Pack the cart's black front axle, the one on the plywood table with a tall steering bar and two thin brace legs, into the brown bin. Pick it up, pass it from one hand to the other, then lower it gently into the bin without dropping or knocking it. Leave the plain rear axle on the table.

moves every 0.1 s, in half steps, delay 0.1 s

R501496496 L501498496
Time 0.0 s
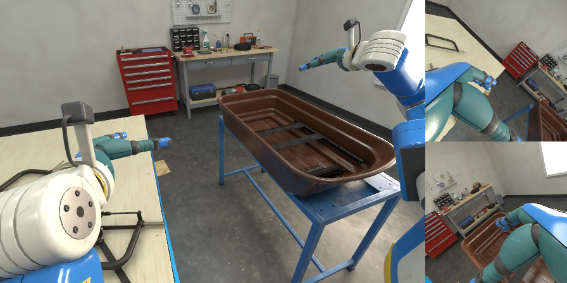C532 R578537431430541558564502577096t515488623i521606624m504606625e660563406 L467547335552524582585479452096t515512623i521394624m504394625e493587229

B504499500
B516498499
L498498500 B531496498
B543494497
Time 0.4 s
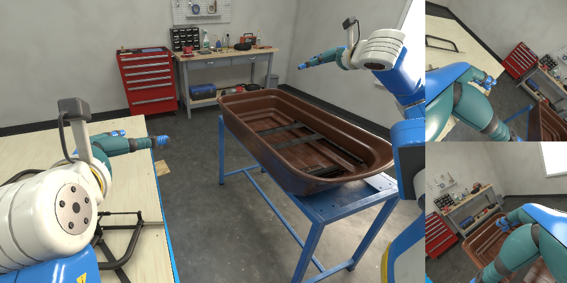C532 R577536432430541558564502577096t515488623i521606624m504606625e658563407 L465546336552524582585480452096t515512623i521394624m504394625e491587230

R487504508 B552492497
B557492497
B556492496
B550493496
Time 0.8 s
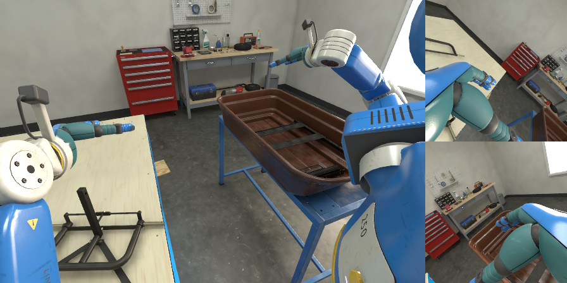C532 R556537446431542559565502576096t515488623i521606624m504606625e641563418 L444547351553524581585479451096t515512623i521394624m504394625e472587243

B541495498
B526497499
hold
hold
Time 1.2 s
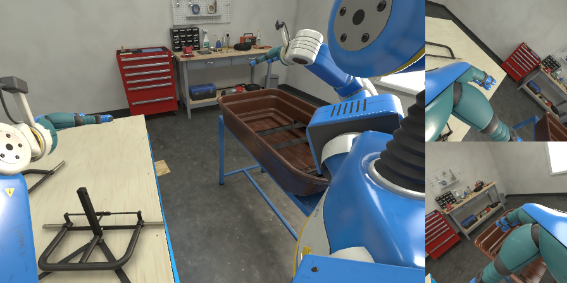C532 R544538455431542559566502575096t515488623i521606624m504606625e627563427 L431547361554524581584478450096t515512623i521394624m504394625e457587253

hold
hold
hold
hold
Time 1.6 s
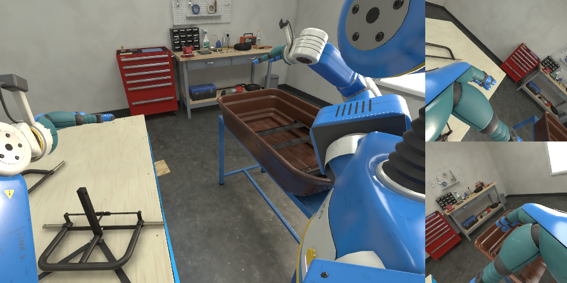C532 R546537454431541559566502576096t515488623i521606624m504606625e627563427 L433546359553524581584479451096t515512623i521394624m504394625e457587253

hold
hold
hold
hold
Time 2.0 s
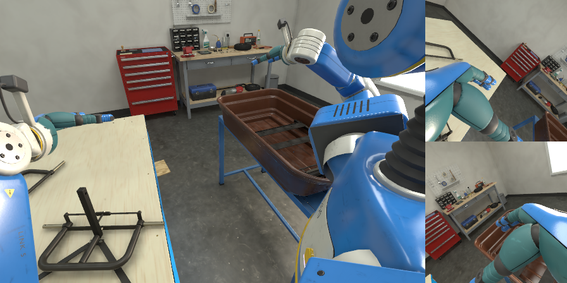C532 R546537454431541559566502576096t515488623i521606624m504606625e627563427 L432546360554524581584479450096t515512623i521394624m504394625e457587254

hold
R500508498e500508500 L500508498e500510502
R501524496e500526500 L501524496e500526502
R501538496e500538500 L501540496e500540500
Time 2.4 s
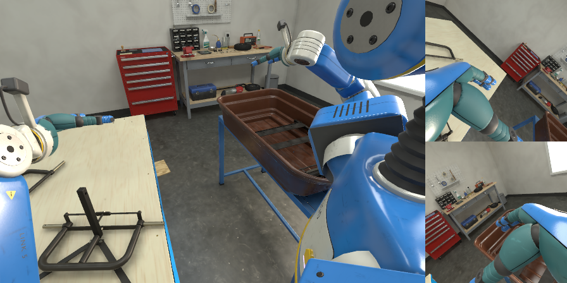C532 R545539454431541559566502576096t515488623i521606624m504606625e627564427 L432548360554524581584479451096t515512623i521394624m504394625e457588254

R502544498e500544500 L502546498e500546500
R500544498e500546500 L500544498e500546500
R502536498e498540500 L502538498e498542502
R501518496e496526502 L501520496e499528504
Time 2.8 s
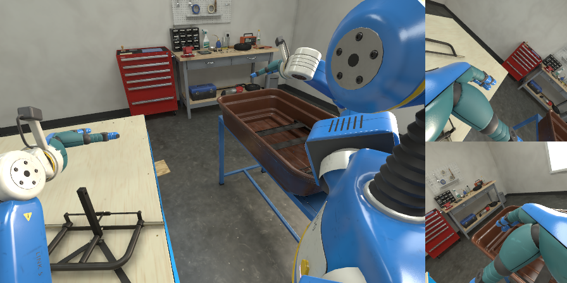C532 R545549454431541559566502576096t515488623i521606624m504606625e627573427 L432559360554524581584479451096t515512623i521394624m504394625e457597253

R501504496 Le498508502
hold
hold
hold
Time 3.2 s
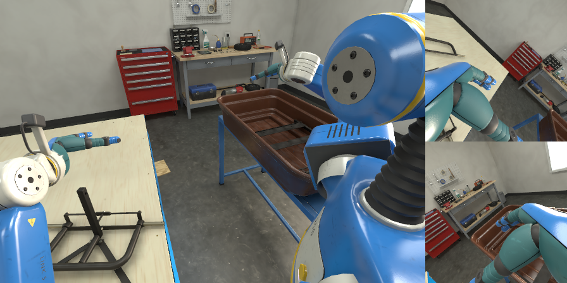C532 R545551454431541559566502576096t515488623i521606624m504606625e627577427 L432560360554524581584479451096t515512623i521394624m504394625e457601253

hold
L499512512494496501500t500490501i500510501m500511500
L498526531486492500500t500490503i500506502m500503501
L495544545478486501500t500494501i500503501m500503500
L492560551472482503500t500497500i500502500m500501500
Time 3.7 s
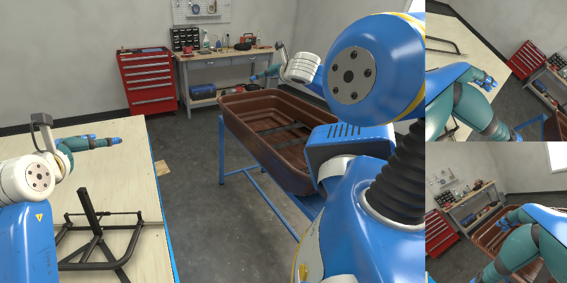C532 R545551454431541559566502576096t515488623i521606624m504606625e627577427 L432563363551528581586476454089t515505625i521401626m504400626e456599255

L488574548470480506500t500482502i500513502m500508500
L482586536471478508500t501466500i499522501m500513500e499498528
L477594523473476511500t500504498i500492497m500503499e502510520
L475594511475478513500t500514497i500486496e503512512
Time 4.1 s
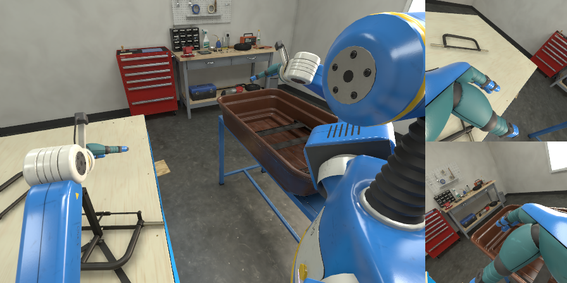C532 R545551454431541559566502575096t515488623i521606624m504606625e627577427 L428580373538547580592471473061t515487627i521415629m504407626e455597261

L470598502476478515500i501488497e505516505
L467596494478480515500m500498500e506522503
L466596486480484517500
L463592480482486516500
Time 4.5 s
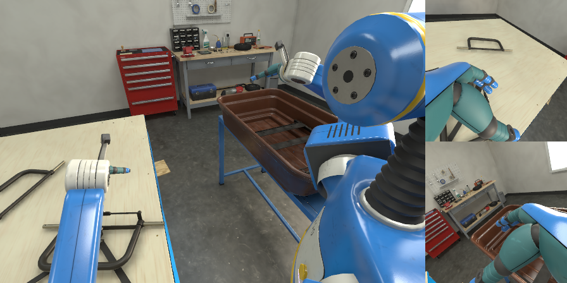C532 R545551454431541559566502576096t515488623i521606624m504606625e627577427 L421603374520564574597478492081t515501624i521404625m504405625e456600262

L459592475484486516500
L456588471484488516500
L453586465484492518500
L449584462484494518500
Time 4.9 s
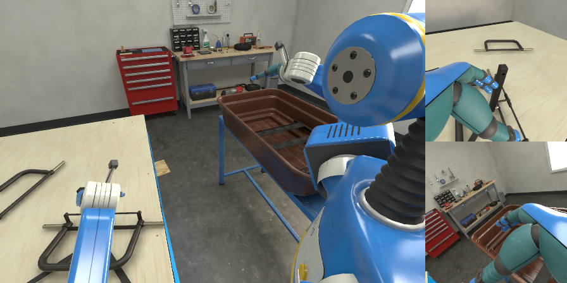C532 R545551454431541559566502576096t515488623i521606624m504606625e627577427 L411623370505574567599490504081t515501624i521405625m504405625e458605260

L447582460486496516500
L445580458486500514500e509522493
L442576457486502514500e509520495
L440574457486504514500e508516499
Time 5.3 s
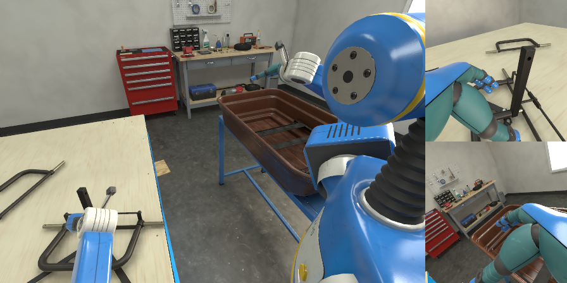C532 R545551454431541559566502576096t515488623i521606624m504606625e627577427 L399642361494582557600502507081t515501624i521405625m504405625e460610258

L443572463487506512500
L448574468489506509500
L464560482493506505500
L479544496496504502500
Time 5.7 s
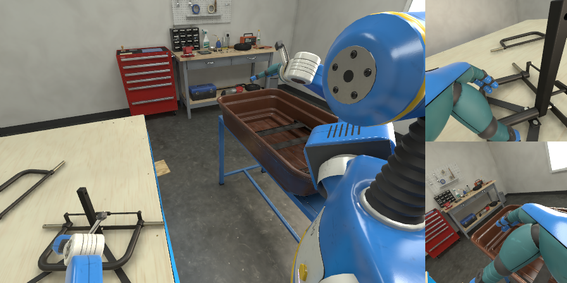C532 R545551454431541559566502576096t515488623i521606624m504606625e627577427 L387659353490586549599511502081t515501624i521405625m504405625e461613259

L492522501
hold
hold
hold
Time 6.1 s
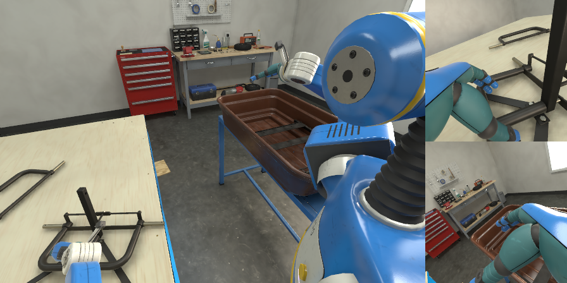C532 R545551454431541559566502576096t515488623i521606624m504606625e627577427 L384665353490587548599512500081t515501624i521405625m504405625e462614262

hold
hold
L501496496
L501494496
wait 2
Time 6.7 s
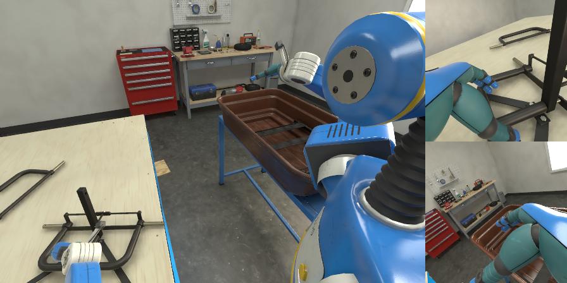C532 R545551454431541559566502576096t515488623i521606624m504606625e627577427 L384665353490587548599512500081t515501624i521405625m504405625e462614261

hold
L500508502t500494500i500506500m500505500
L499518506
L499528512t500494500i500506500m500505500
L500530514t500494500i500506500m500505500
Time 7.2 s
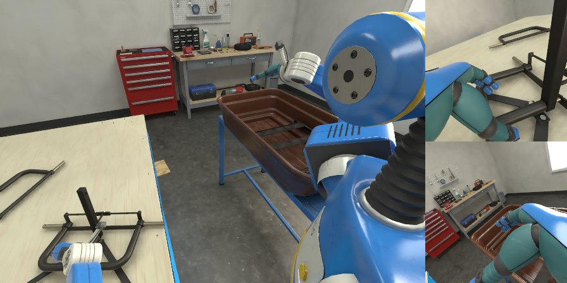C532 R545551454431541559566502576096t515488623i521606624m504606625e627577427 L384667353490587548599512500073t515497624i521409625m504408625e462614263

L499530512t500494500i500506500m500505500
L501528512498500502500t500495500i500506500m500505500
L501524510t500495500i500506500m500505500
L501520508t500495500i500505500m500505500
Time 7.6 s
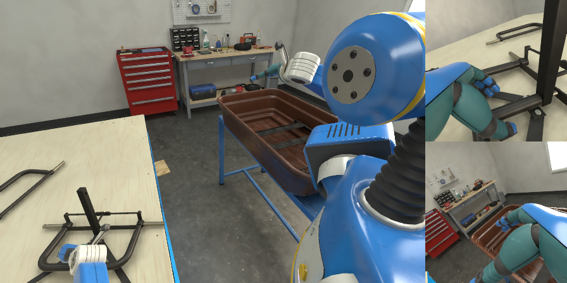C532 R545551454431541559566502576096t515488623i521606624m504606625e627577427 L383674357489587548599512500060t515491624i521416625m504414625e464617269

L501518506i500505500m500505500
L501516506t500496500i500505500m500505500
L501514506t500496500i500505500m500505500
L500512504t500496500i500505500m500505500
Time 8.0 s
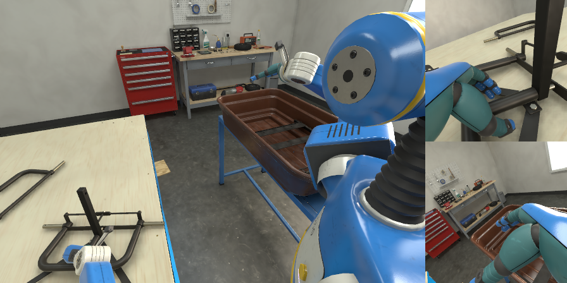C532 R545551454431541559566502576096t515488623i521606624m504606625e627577427 L383679359489587547599513500049t515486624i521423625m504420625e465618274

Lt500496500i500505500m500505500
L502500498t500496500i500505500m500505500
Lt500496500i500505500m500505500
Lt500496500i500505500m500505500
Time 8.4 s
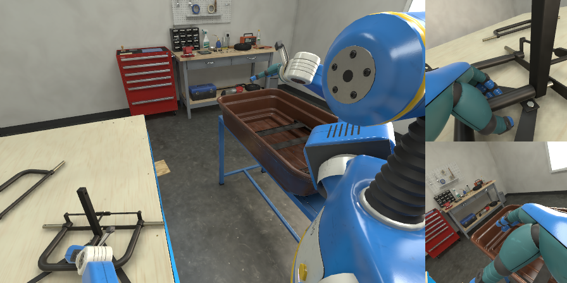C532 R545551454431541559566502576096t515488623i521606624m504606625e627577427 L383681359489587547599513500038t515481624i521429625m504426625e466618276

Lt500496500i500505500m500505500
Lt500496500i500505500m500505500
Lt500496500i500505500m500505500
Lt500496500i500505500m500505500
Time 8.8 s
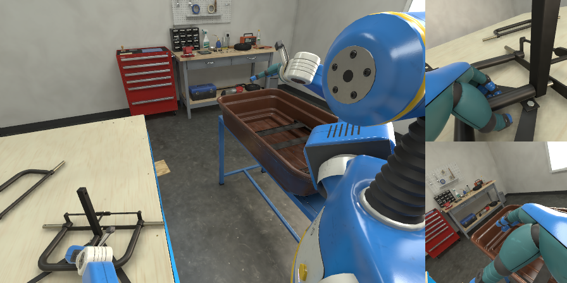C532 R545551454431541559566502576096t515488623i521606624m504606625e627577427 L383681359489587547599513500027t516476624i521435625m504433625e466618276

Lt500496500i500505500m500505500
Lt499496500i500505500m500505500
Lt499496500i500500499m500505500
Lt500495500i500499499m500505500
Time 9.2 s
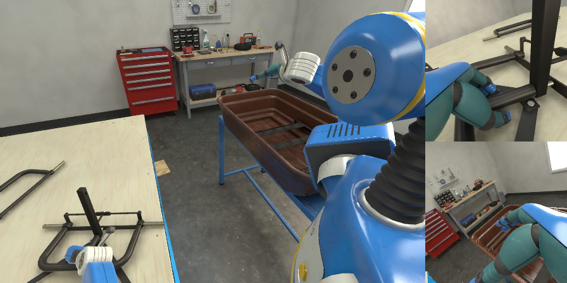C532 R545551454431541559566502576096t515488623i521606624m504606625e627577427 L383681359489587547599513500017t515472624i521440626m504439625e466618276

Lt500495500m500505500
Lt500495500m500505500
Lt500495500i500499500m500505500
Lt500495500m500505500
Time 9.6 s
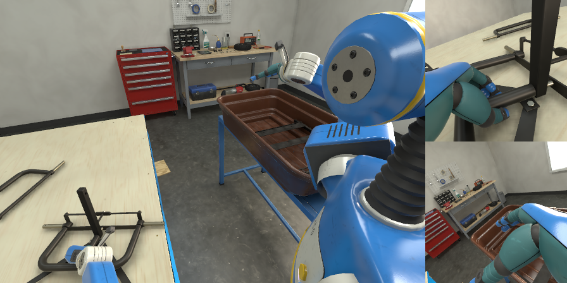C532 R545551454431541559566502576096t515488623i521606624m504606625e627577427 L383681359489587547599513500009t515466624i521438625m504445625e466618276

L500496498t501490496i499507498m500502498
Lt502480491i499514495m500504496
Lt504471485i499519492m500507495
Lt504470485i499520491m500507496
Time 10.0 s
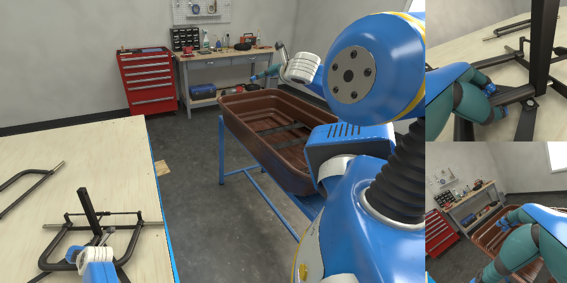C532 R545551454431541559566502576096t515488623i521606624m504606625e627577427 L383682359489588547599513500002t515462623i521440624m504450623e466618276

Rt500505501i500495501m500495500 Lt505468483i499522490m501506497
R500496498501496496500 L498478500502500500500
R496496499501492492500m500495500 L500464502i500522490
R494496501501490488500t500507501i500496501m500499500 L499448508i499523489
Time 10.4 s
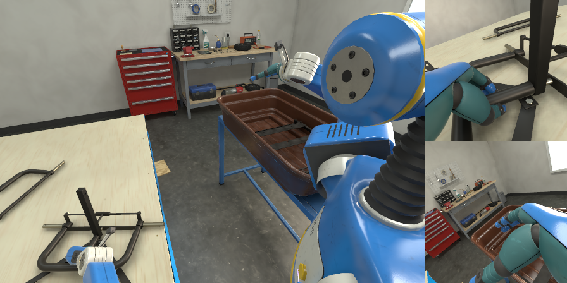C532 R545551454431542558565500576095t515492624i521601625m504603625e627577427 L383682359489588547599512500000t516458622i521442624m505454621e466618276

R494494501502486486500t500501500i500499500m500499500 L501434512t505468482m499506497
R496492499504484483500t500499500 L507422511502504504500
R496492497504482481500i500502500 L513408508502506504500
R495494493502480480500 L526402513502512502500
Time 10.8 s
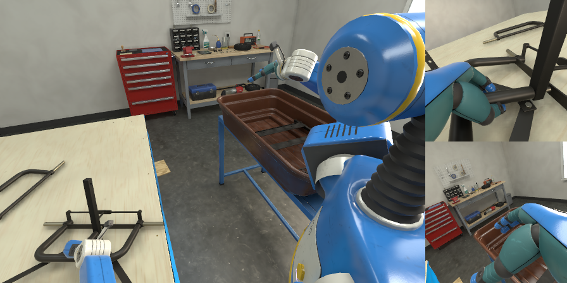C532 R542551455431549552557493582090t515495624i521599626m504601625e627577427 L383675361489588547599512500000t515457622i519441624m504454621e464616274

R499492490502480480500 L543398525504518503500e485482474
R501492490504482479500 L562406533504520503500e491490479
R501492488504482479500 L573418535507520505500e492492483
R500494486502482480500 L577428539507520505500e492490487
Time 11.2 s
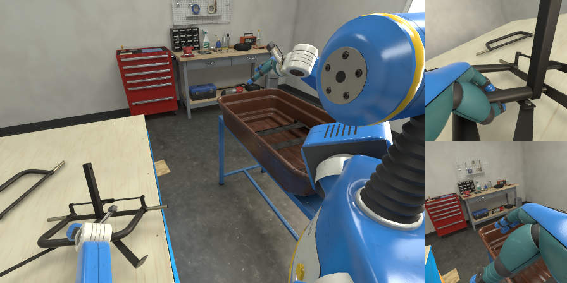C532 R539551454433560543543483589092t515493624i521601626m504601625e627576427 L391660366493589546599513489000t516456622i519440625m504456620e461612268

R500492486502482480500 L580438541506520503500e494492497
R500492484502482480500 L580442541506518503500e496494502
R500492482501482478500 L581442538506518503500e497494506
R502494480501482478500 L583442538506518503500e497492508
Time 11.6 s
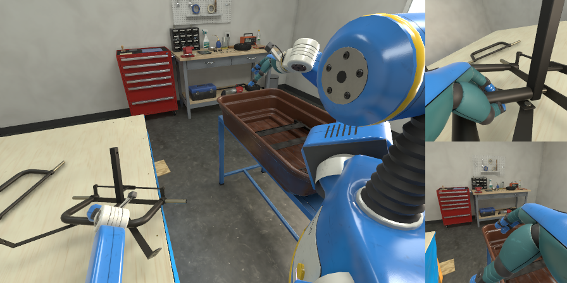C532 R538551452438570535527477594092t515493624i521601626m504601625e626574427 L407650376498588547596515476000t515456622i519440625m504456620e460610267

R502494480502482480500 L583444538506518503500e498492514
R502492480502482480500 L584446540506518503500e500496520
R502492480502482480500 L583448538504518503500e501494522
R501494478502482480500 L583450536504518501500e499488524
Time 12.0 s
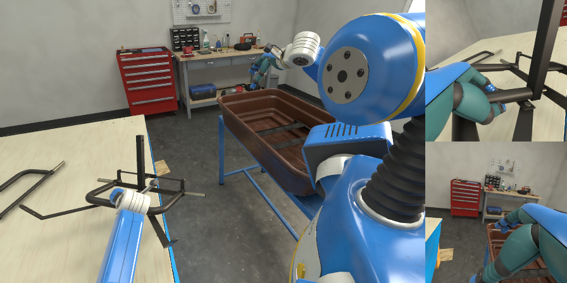C532 R537552449446580528510473596092t515493624i521601626m504601625e625571428 L424643386502588547591518464000t515456622i519440625m504456620e460609270

R499494478501482478500 L583448538506518501500e499486528
R499494478501484478500 L583448536506516501500e504492530
R499494478502484480500 L583448534506516501500e504492532
R499496478502482480500 L583448534508518501500e504490534
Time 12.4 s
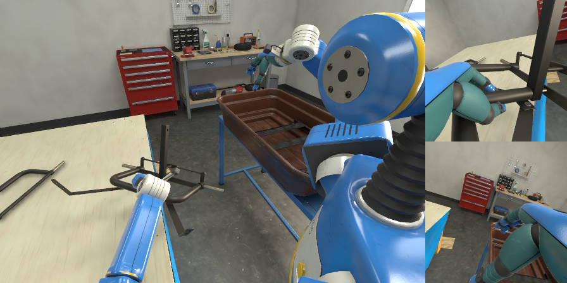C532 R536552446457588522492472596092t515493624i521601626m504601625e623567428 L442636395506588546586519452000t515456622i519440625m504456620e461607276

R497496478501482478500 L583450534506518501500e504486536
R497496478501482478500 L585448534506518501500e507484539
R497496478500482480500 L585448534508518501500e509486541
R496496480500482480500 L585446532508520501500e509482543
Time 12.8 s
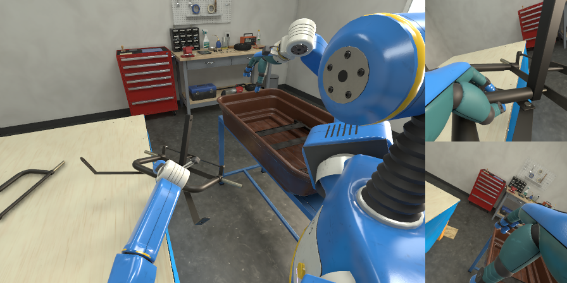C532 R535553443470594518475474593092t515493624i521601626m504601625e621563428 L459629404511588546579521442000t515456622i519440625m504456620e462605284

R494498481501482478500 L584446530506520501500
R492498481501482478500 L582446528506520501500
R492498483502482480500 L582444528506520501500
R490500485502482480500 L580442526506520501500
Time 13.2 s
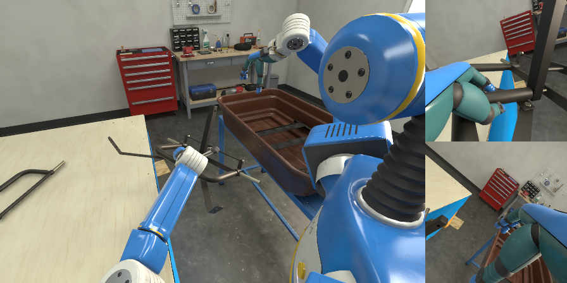C532 R533554440483598515459480589092t515493624i521601626m504601625e618558428 L477622413515588545569523431000t515456622i519440625m504456620e464600293

R488500485502482480500 L579442522506520501500e509446543
R488500487502484482500 L569446518504518500500e505426538
R489500489500486484500 L556450511504516500500e506436532
R493500491501488488500 L539460505506510499500e506466519
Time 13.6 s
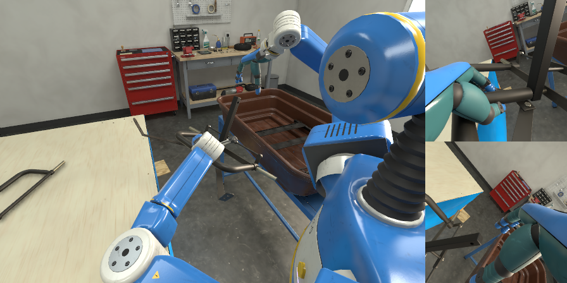C532 R530555439497599514445486582092t515493624i521601626m504601625e615553428 L494614420519589542557525422000t515456622i519440625m504456620e466589302

R495498491501492492500 L524466501506506497500
L512472497
hold
hold
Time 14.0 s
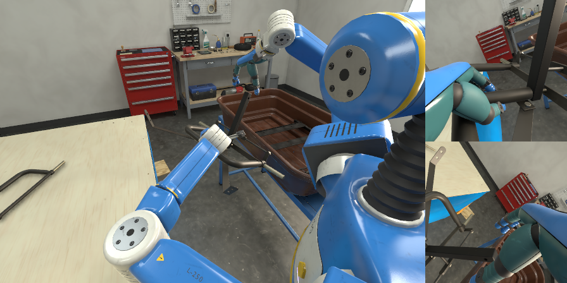C532 R529556438503599514439491579092t515493624i521601626m504601625e613551428 L500611422521589541552525419000t515456622i519440625m504456620e467584305

hold
hold
hold
R505492491 L503478492503502496500
R507490489 L503476490
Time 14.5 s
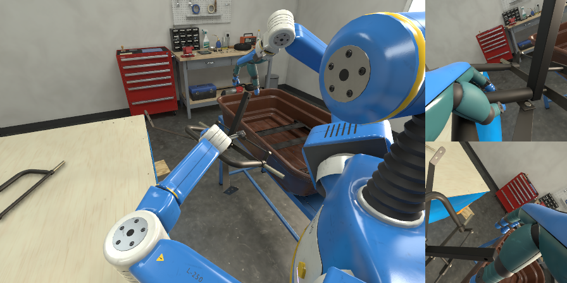C532 R529556438502599514439491579092t515493624i521601626m504601625e613551428 L500611422521589541552525419000t515456622i519440625m504456620e467584305

R506488487 L503474490
R506490487 L503474490
R505492489
hold
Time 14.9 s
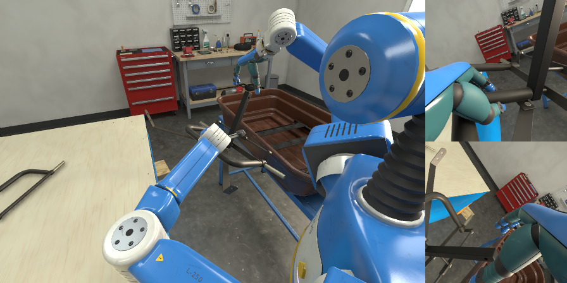C532 R529555438502599514439491579092t515493624i521601626m504601625e613551428 L500610422522589541552525418000t515456622i519440625m504456620e467584305

hold
R501510494t500505500i500496500m500495500 L501480492506500497500
R500528496500498500500
R498546500500498498500t500505500m500495500 L503480492506500499500
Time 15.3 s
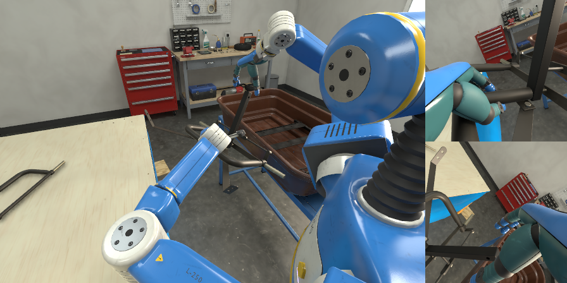C532 R529557438502599514439491579087t515496625i521598626m504598625e614551428 L500610422521589541552525418000t515456622i519440625m504456620e467584305

R498558502t500504500i500498499m500495500
R498564502498500498500t500505500i500497500m500495500 L503480492504502501500
R496560502t500505500i500496500m500495500
R496556500500498500500t500505500i500495500m500495500 L501478492
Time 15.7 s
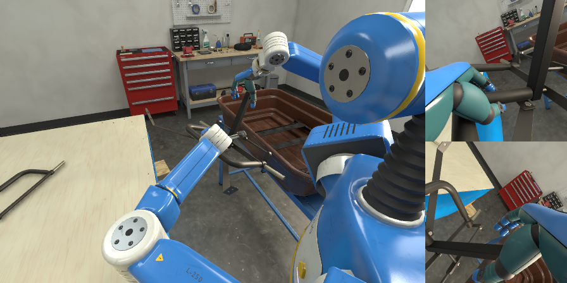C532 R528571440504599512439493579076t515502624i521594626m504592625e616556429 L500610422519589541550527418000t515457622i519440625m504456620e467584305

R498554500500498500500t500505500m500495500 L501478492506500497500
R500548498t500504500i500496500m500495500
R500542498498500498500t500504500i500496500m500495500e512506497
R500538498t500504500i500496500m500495500
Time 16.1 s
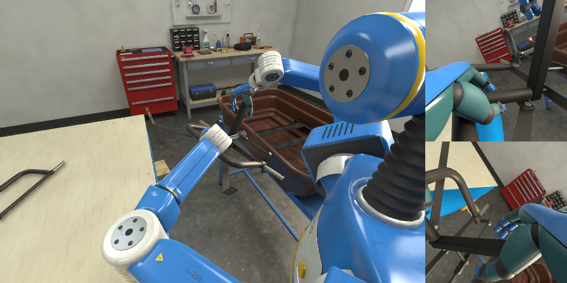C532 R526584441505599511438494578065t515507624i521589626m504586625e619561429 L500610422519589542550528418000t515456622i519440625m504456620e467583305

R500532498t500504500i500496500m500495500
R499528494t500504500i500496500m500495500
R501524494t500504500i500495500m500495500
R503520494t500504500i500496500m500495500
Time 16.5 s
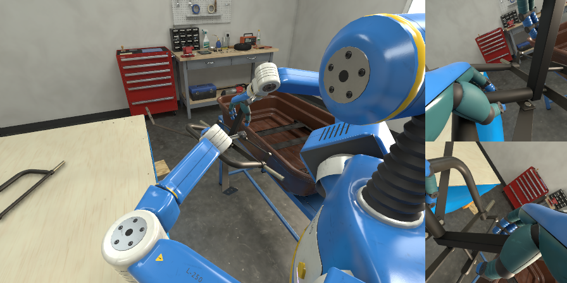C532 R526592442505599511438495578055t515512624i521584626m504580625e620561428 L500610422519589541550528418000t515456622i519440625m504456620e467584305

R503516494t500504500i500495500m500495500
R503508494t500504500i500495500m500495500
Rt500504500i500495500m500495500
Rt500504500i500495500m500495500
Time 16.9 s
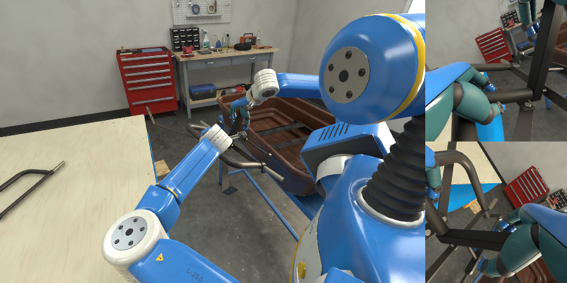C532 R526596442505599511438495578044t515516624i521578626m504573625e621562428 L500610422519589541550528418000t515457622i519440625m504456620e467584305

Rt500504500i500495500m500495500
Rt500504500i500494500m500495500
Rt500504500i500494500m500495500
Rt500505500i500494500m500495500
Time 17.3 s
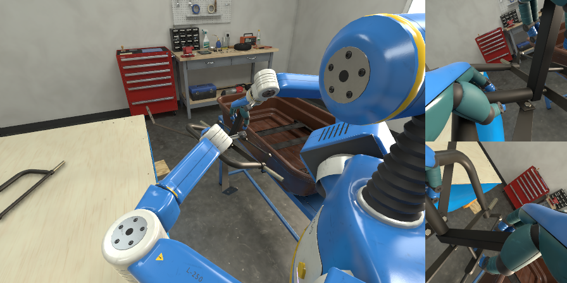C532 R526596442505599511438495578033t515521625i521571626m504567625e621562428 L500610422519589541550528418000t515457622i519440625m504456620e467583305

Rt500505500i500494500m500495500
Rt500505500i500494500m500495500
Rt500505500i500494500m500495500
Rt500505500i500494500m500495500
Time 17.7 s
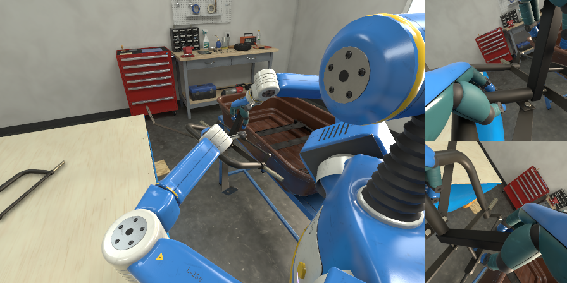C532 R526596442505599511438495578021t516526625i521564626m504561625e621562428 L500610422519589541550528418000t515457622i519440625m504456620e467583305

Rt500505500i500494500m500495500
Rt499505500i500494500m500495500
Rt499505500i500499500m500495500
Ri500500499m500495500
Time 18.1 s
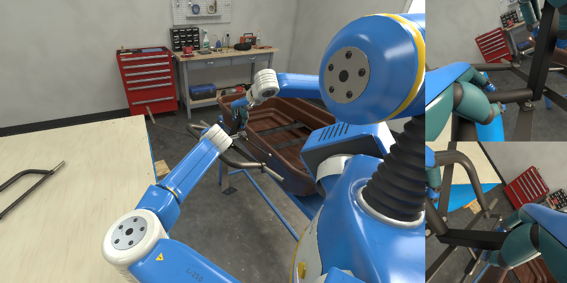C532 R526596442505599511438495578009t515532625i521558626m504555626e621562428 L500610422519589541550528418000t515457622i519440625m504456620e467583305

Rt501512496i500490496m500497498
Rt503521492i499482493m500495496
Rt504528487i499477490m500494495
hold
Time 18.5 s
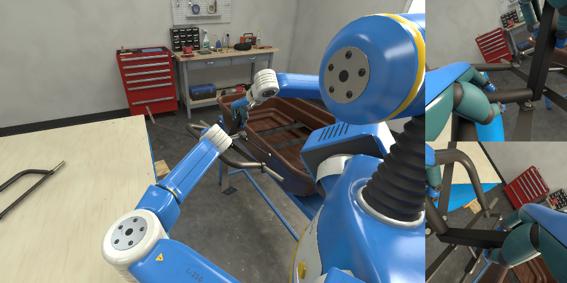C532 R526596442506599511438495578000t515537623i521556625m504549623e621562428 L500610422519589541550528418000t515457622i519440625m504456620e467583305

Rt504526487i500479490m500496498
Rt505528486i501479490m501495498
Rt506531483i501477488m501495497
Rt505531484 L505492495502502500500t504476488i501520492m501503499
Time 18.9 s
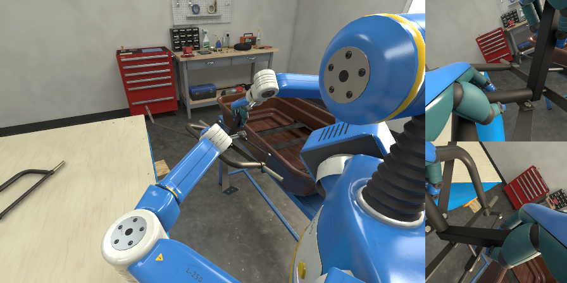C532 R526596442507599512438495578000t516540622i520553624m505546621e621562428 L500610422518589541550528418000t515457622i519440625m504456620e467583305

Lt501492497i501507498m500501500
Lt500501500i500499500m500499500
Lt500503500i500497500m499497500
L507490491502500498500t500503500i500496500m499494500
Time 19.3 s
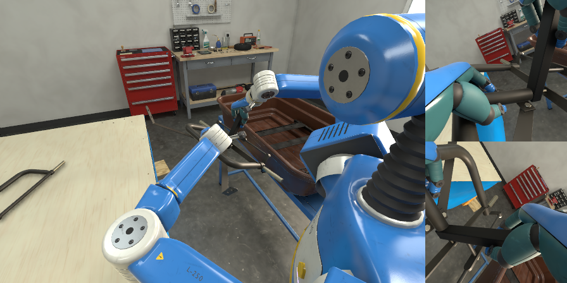C532 R526597442508599512438496578000t516540622i521553624m506545620e620562428 L500610422518589541550528418000t515460623i518438625m504456620e467583305

Lt501515500i501483500m498476504
Lt502524500i502474499m499468503
Lt502526499i502483499m500471501
Rt504532482 Lt501514500i502498500m502483501
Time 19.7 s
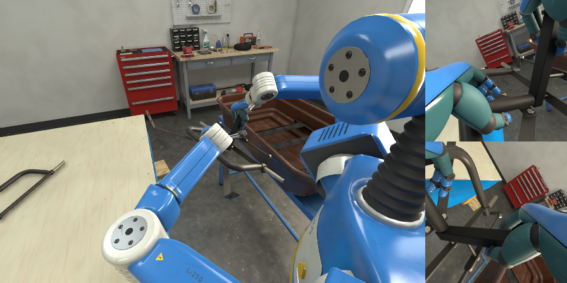C532 R526598442510599513438496578000t516540622i520553624m506545620e620561428 L500609422519589542550529418043t515481624i520417625m502428624e467583305

Lt500502501i501506501m502496501
Lt499496501m501501501
Li500502500
hold
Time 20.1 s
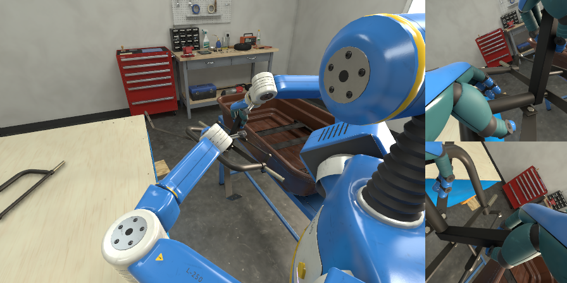C532 R526598442510598514438495578000t515540622i520553624m506545620e619561428 L500609422519589542550528418052t515487624i521420626m504420625e467583305

Lt500499500m500501500
hold
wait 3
L503496494
hold
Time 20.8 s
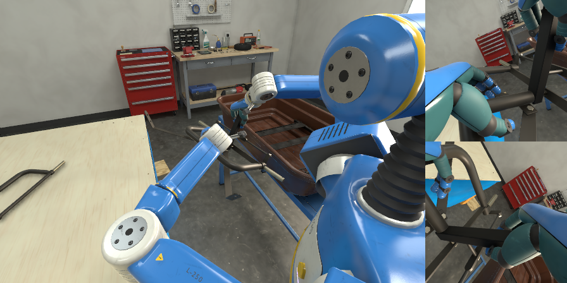C532 R526597442510598515438495578000t515540622i520553624m506545620e619561428 L500610422519589542550528418050t515486624i521421625m504421625e467583305

hold
hold
L501476488
R501480494491498511500 L498456480
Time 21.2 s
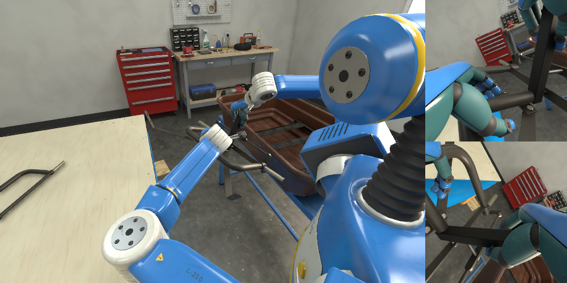C532 R526597442510598515438495578000t515540622i520553624m506545620e619561428 L500610422519589541550528418050t515486624i521421625m504421625e467584305

L493432475
R501480494489500511500 L490416471
R499482494489500511500 L484406468
R501480494 L482406466
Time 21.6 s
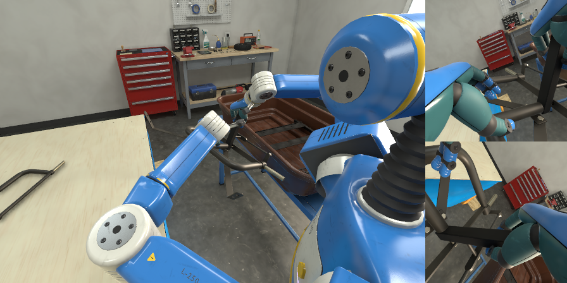C532 R526597443511598513437496578000t515540622i520553624m506545620e619560428 L497595418519589542550528418050t515486624i521421625m504421625e465576302

R506474499491500511500 L469414461e489464477
R513466506 L452424457
R520454518491502511500 L436438453
R528446529493504511500 L430448452
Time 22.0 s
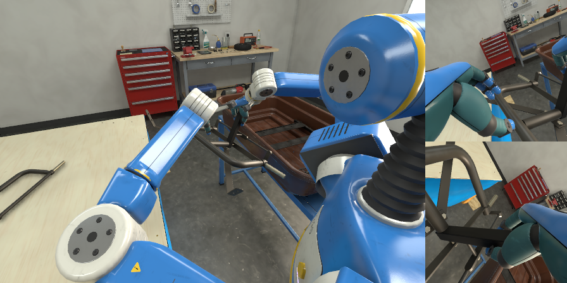C532 R527595445511599513437497578000t515540622i520553624m506545620e620561428 L488579410519589542550528418050t515486624i521421625m504421625e461568296

R537436540493506511500 L430458454
R547418551493506511500 L434466458
R557418557493508511500e521522493 L447476466
R568428560493508511500e525522491 L465482476
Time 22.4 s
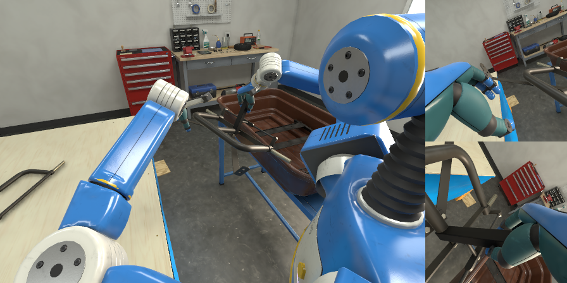C532 R535584456513598513440497580000t515540622i520553624m506545620e623565428 L473572402519589542550528418050t515486624i521421625m504421625e458565285

R576444561493508509500 L486488484
R578452559493508511500
R582458558495508511500
R585464552495508511500
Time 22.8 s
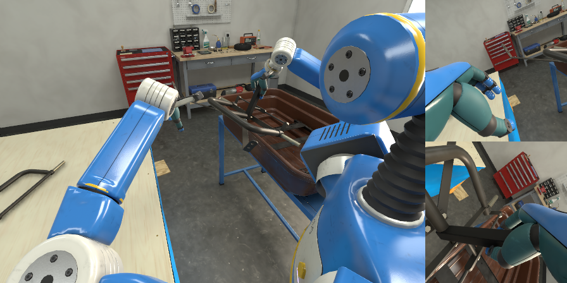C532 R551577471514598512445498584000t516540622i520553624m506545620e628570426 L470571401519589542550528418050t515486624i521421625m504421625e457565283

R587470550495508511500e527534487 L501492492
R586476546495508511500e526530485
R590480543495508511500e522524485
R590482541495508511500e520524485 L503496490
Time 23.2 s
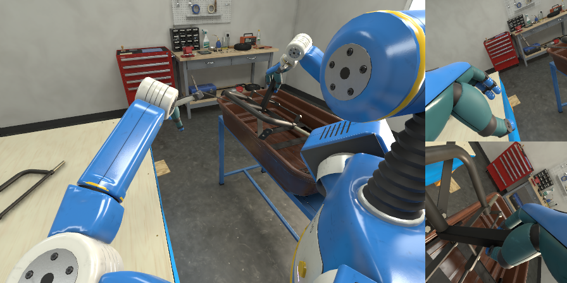C532 R570576484516598512450497587000t515540622i520553624m506545620e633576423 L470570401519589542550528418050t515486624i521421625m504421625e457565283

R592484541495508511500e516522486
R591484539497508510500e517518488
R593488535497508510500e513518488
R595488533495508511500e509506493
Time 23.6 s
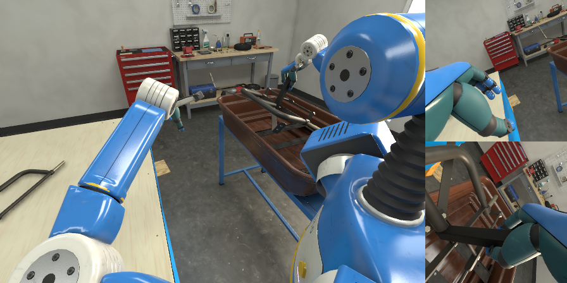C532 R591577496517598512456497590000t515540622i520553624m506545620e637580420 L470571401519589541550528418050t515486624i521421625m504421625e457565283

R594490531495506511500
R596490528497506510500
R596490526497506512500
R596488525497506512500
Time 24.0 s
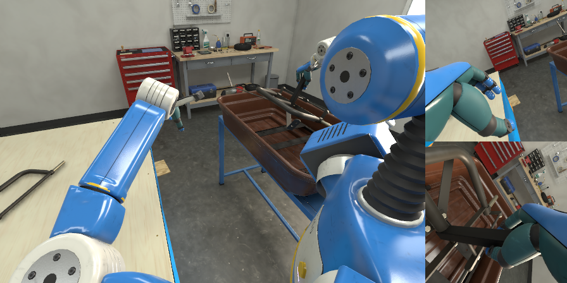C532 R612580505519598511460498592000t515540622i520553624m506545620e640582418 L470570401519589541550528418050t515486624i521421625m504421625e457566283

R593486521497506512500
R587484518497506512500
R576482513497504510500e497480504
R559480507497504510500e489466509
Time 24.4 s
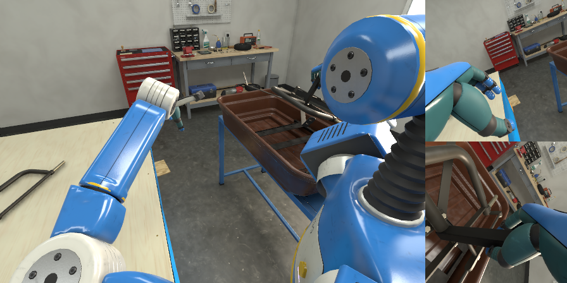C532 R633582512520598510465497594000t515540622i520553624m506545620e641582417 L470570401519589541550528418050t515486624i521421625m504421625e457566282

R540478501
R524476497
R507474493
hold
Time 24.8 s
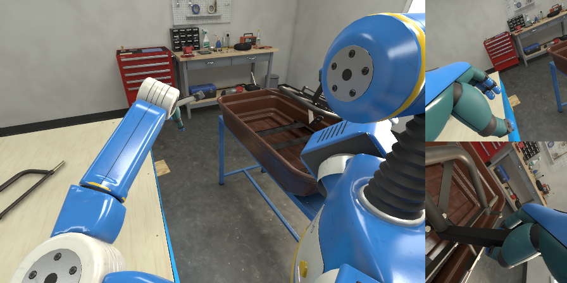C532 R642583515521597510466498594000t515540622i520553624m506545620e641578417 L470570401518589541550528418050t515486624i521421625m504421625e457566282

R494474487
R497476488496502519500
R499476488494502521500
R497476488494500519500
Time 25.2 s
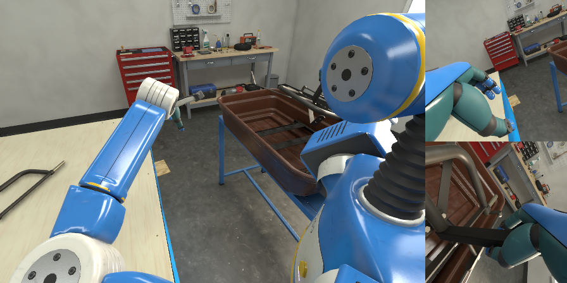C532 R642583515519598509466497594000t515540622i520553624m506545620e641578417 L470570401519589541550528418050t515486624i521421625m504421625e457566282

R498478486496500517500
R498478486496500517500
hold
hold
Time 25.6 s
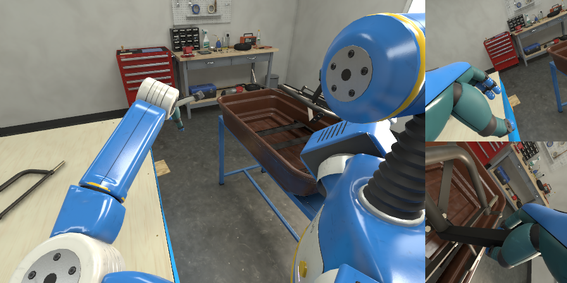C532 R642583514516598508466497594000t515540622i520553624m506545620e640578418 L470571401519589541550528418050t515486624i521421625m504421625e457566282

hold
R497478488496500515500
L499494488
R499476488 L496494486
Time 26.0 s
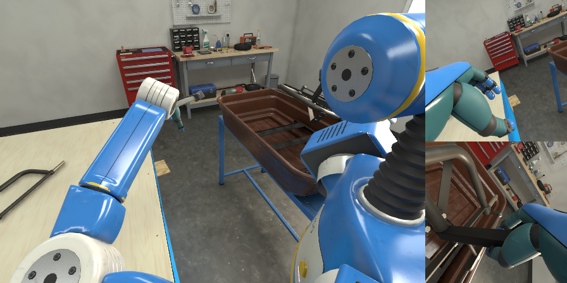C532 R642583515516598508466498594000t515540622i520553624m506545620e640578418 L470570401519589541550528418050t515486624i521421625m504421625e457566282

hold
hold
hold
R495492493
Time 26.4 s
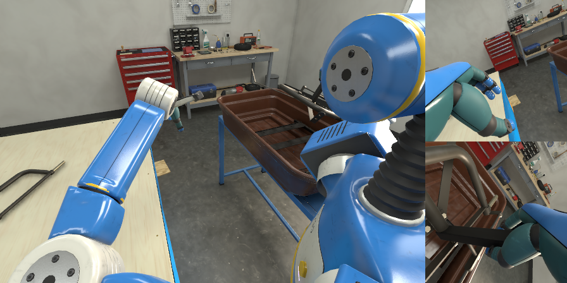C532 R642583515516598508466498594000t515540622i520553624m506545620e640577418 L470570401519589542550528418050t515486624i521421625m504421625e457566282

R492510501
R489528509497500512500
R488538514 L499496492
R486546516499500510500
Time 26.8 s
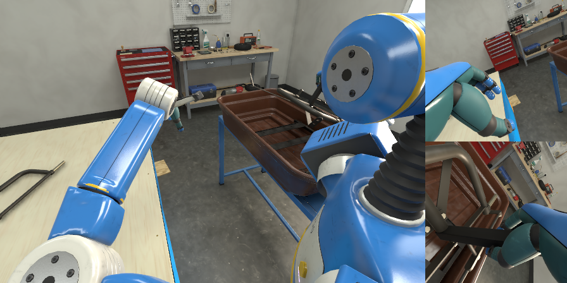C532 R640591518516598508466498594000t515540622i520553624m506545620e639580418 L470570401519589542550528418050t515486624i521421625m504421625e457566282

R484548516
R484548514497500510500
R483546512497500510500
R485542508497500510500
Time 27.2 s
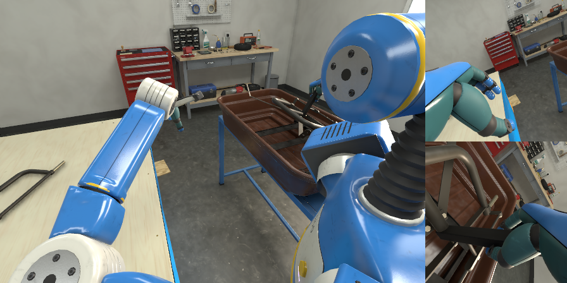C532 R637606524518598509465498594000t515540622i520553624m506545620e638586419 L470571401518589541550528418050t515486624i521421625m504421625e457566282

R489538505497500508500
R490534501495500509500
R488530499495500509500
R487518496
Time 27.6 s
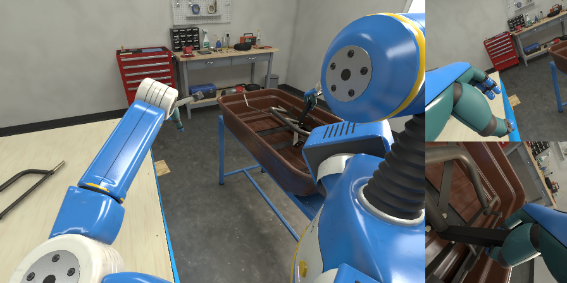C532 R635620527522597508465500594000t516540622i520553624m506545620e635592421 L470571401518589541550528418050t515486624i521421625m504421625e456566282

R491508491497500510500e496508500
R493500489497500508500e500506498
R492496487497500508500e494506501 Le501498508
R490488487499500506500e488502499
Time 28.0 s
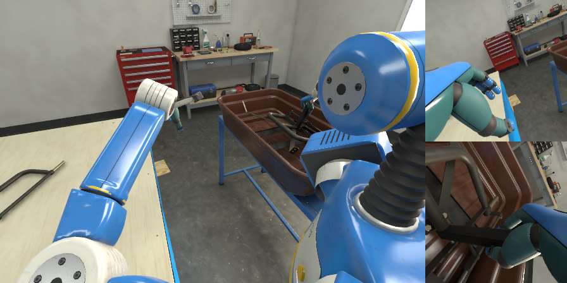C532 R634627528525596509465501594000t516540622i520553624m506545620e636595420 L470571401519589541550528418050t515486624i521421625m504421625e457568282

R486486486499500504500e491502495
R488490483498502502500e495506495
R486486484500502502500e495504495
R486484486500500502500e495502495
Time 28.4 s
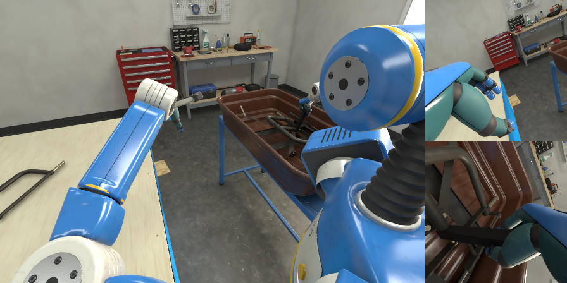C532 R632629527532594511466501594000t516540622i520553624m506545620e637597419 L469571401519589542550528418050t515486624i521421625m504421625e457566282

R486486486500500502500e496502497
R488488487500502502500e496502499 Le499508510
R491488489498502502500
R493490489498500502500
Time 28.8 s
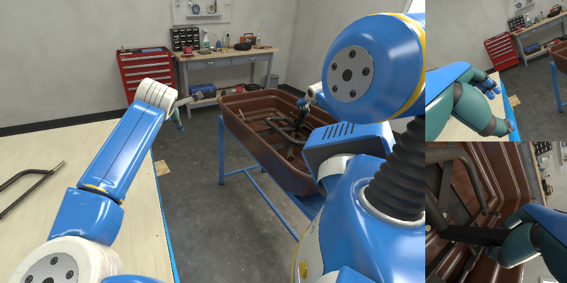C532 R629628526539591514466500594000t516540622i520553624m506545620e638597417 L470570400519589542550528418050t515486624i521421625m504421625e457566282

R493490491499500504500
R495492491499502504500
R495492491500502504500
R495492491498500502500
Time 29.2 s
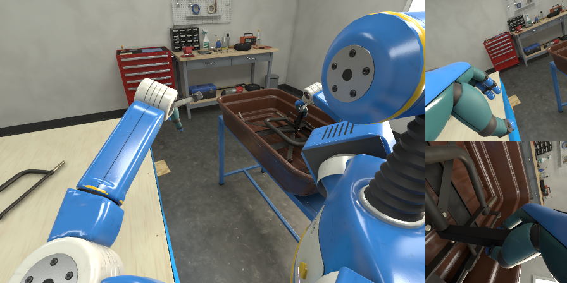C532 R628628526544588516467500594000t516541622i520553624m506545620e638597417 L470570400519589542550528418050t515486624i521421625m504421625e457566282

R493494491499500504500
R493494493499500504500
R495494493
hold
hold
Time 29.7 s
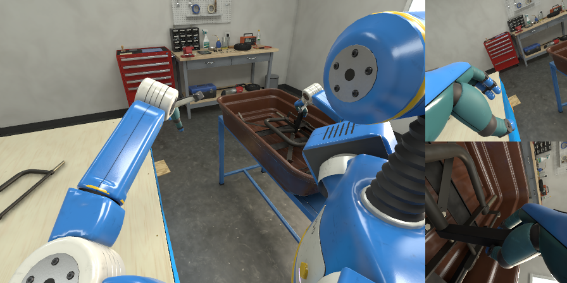C532 R628628525546587516467500594000t516541622i521553624m506545620e639597417 L470570400518589542550528418050t515486624i521421625m504421625e457566282

R499504494503500490500t503524489i499482492m500498499
R499502494t501508497i500493498m500499500
R499500492t500499500i500501500m500501500
R499498494t500497500i500502500m500503500
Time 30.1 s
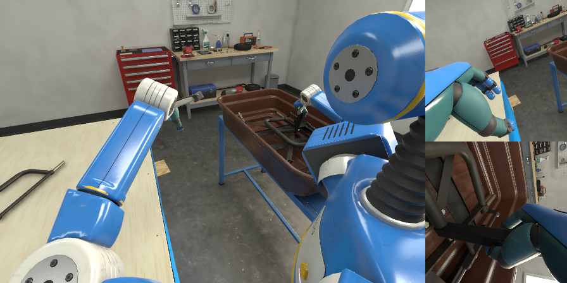C532 R628628525550585518467499594000t516540622i521555625m506545620e639597416 L470570400519589542550528418050t515486624i521421625m504421625e457566282

Rt500496500i500504499m500505500
R501496494498498500500t500481502i500518500m501520504
Rt500465501i500532499m501532505
R503496496t499473501i500527500m499526504
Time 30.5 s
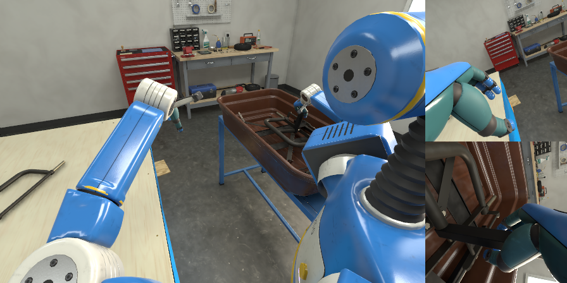C532 R627628525549585518466500594019t516528623i521567625m506558623e639597416 L469570400519589542550528418050t515486624i521421625m504421625e457566283

R504494498t499488500i500512500m499514501
R504490498i500501501m498509500
R504488498m499507500
R502482498i500498500
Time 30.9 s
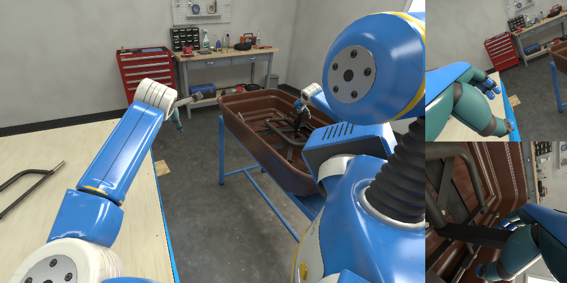C532 R628627525549585517466500594059t515509624i521586625m505581625e639597417 L469570400519589542550528418050t515486624i521421625m504421625e457566283

R497472494
R493458493
R485438492
R478420489
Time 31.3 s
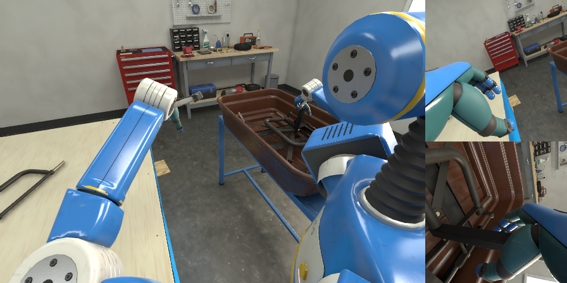C532 R627621525549585517466500594060t515509624i521584625m504584625e639595417 L470570400519589542550528418050t515486624i521421625m504421625e457566283

R474404483
R471396479
R469394474
R466396468
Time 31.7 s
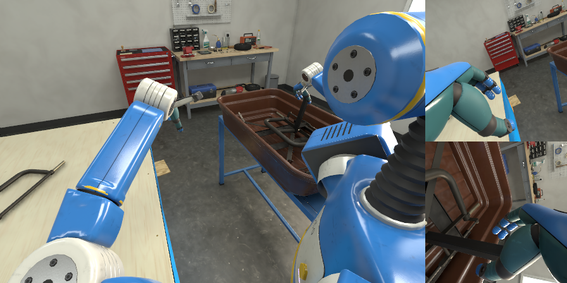C532 R621601521549585518466500594060t515509624i521584625m504584625e638588419 L470570400519589542550528418050t515486624i521421625m504421625e457566283

R465404460e493460509
R466418456
R473436459
R480452470
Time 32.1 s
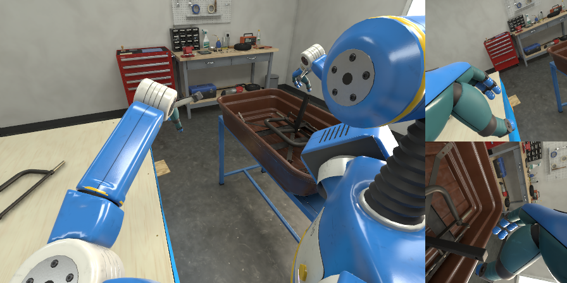C532 R613582513549585518466500594060t515509624i521584625m504584625e636580421 L469570400519589542550528418050t515486624i521421625m504421625e457566283

R492474483
hold
R502496498
hold
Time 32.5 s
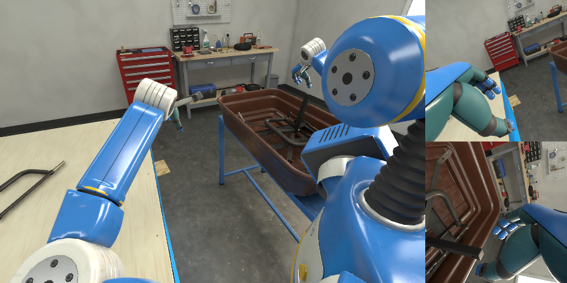C532 R611578511549585517466500594060t515509624i521584625m504584625e635579422 L469570400519589542550528418050t515486624i521421625m504421625e457566283

hold
hold
R500496498
R498498500
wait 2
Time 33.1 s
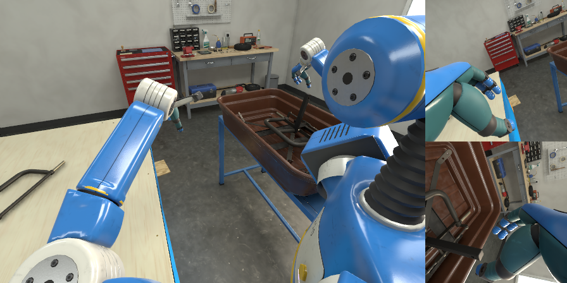C532 R611578511549585517466500594060t515509624i521584625m504584625e635578422 L470570400519589542550528418050t515486624i521421625m504421625e457566283

hold
hold
hold
hold
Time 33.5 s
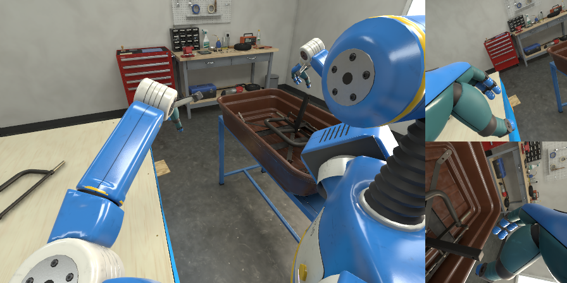C532 R611578511549585517466500594060t515509624i521584625m504584625e635578422 L470570400519589542550528418050t515486624i521421625m504421625e457566283

hold
hold
hold
hold
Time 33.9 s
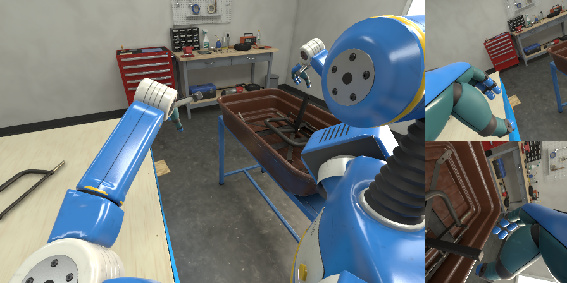C532 R611578511549585517466500594060t515509624i521584625m504584625e635578422 L469570400519589542550528418050t515486624i521421625m504421625e457566283

done
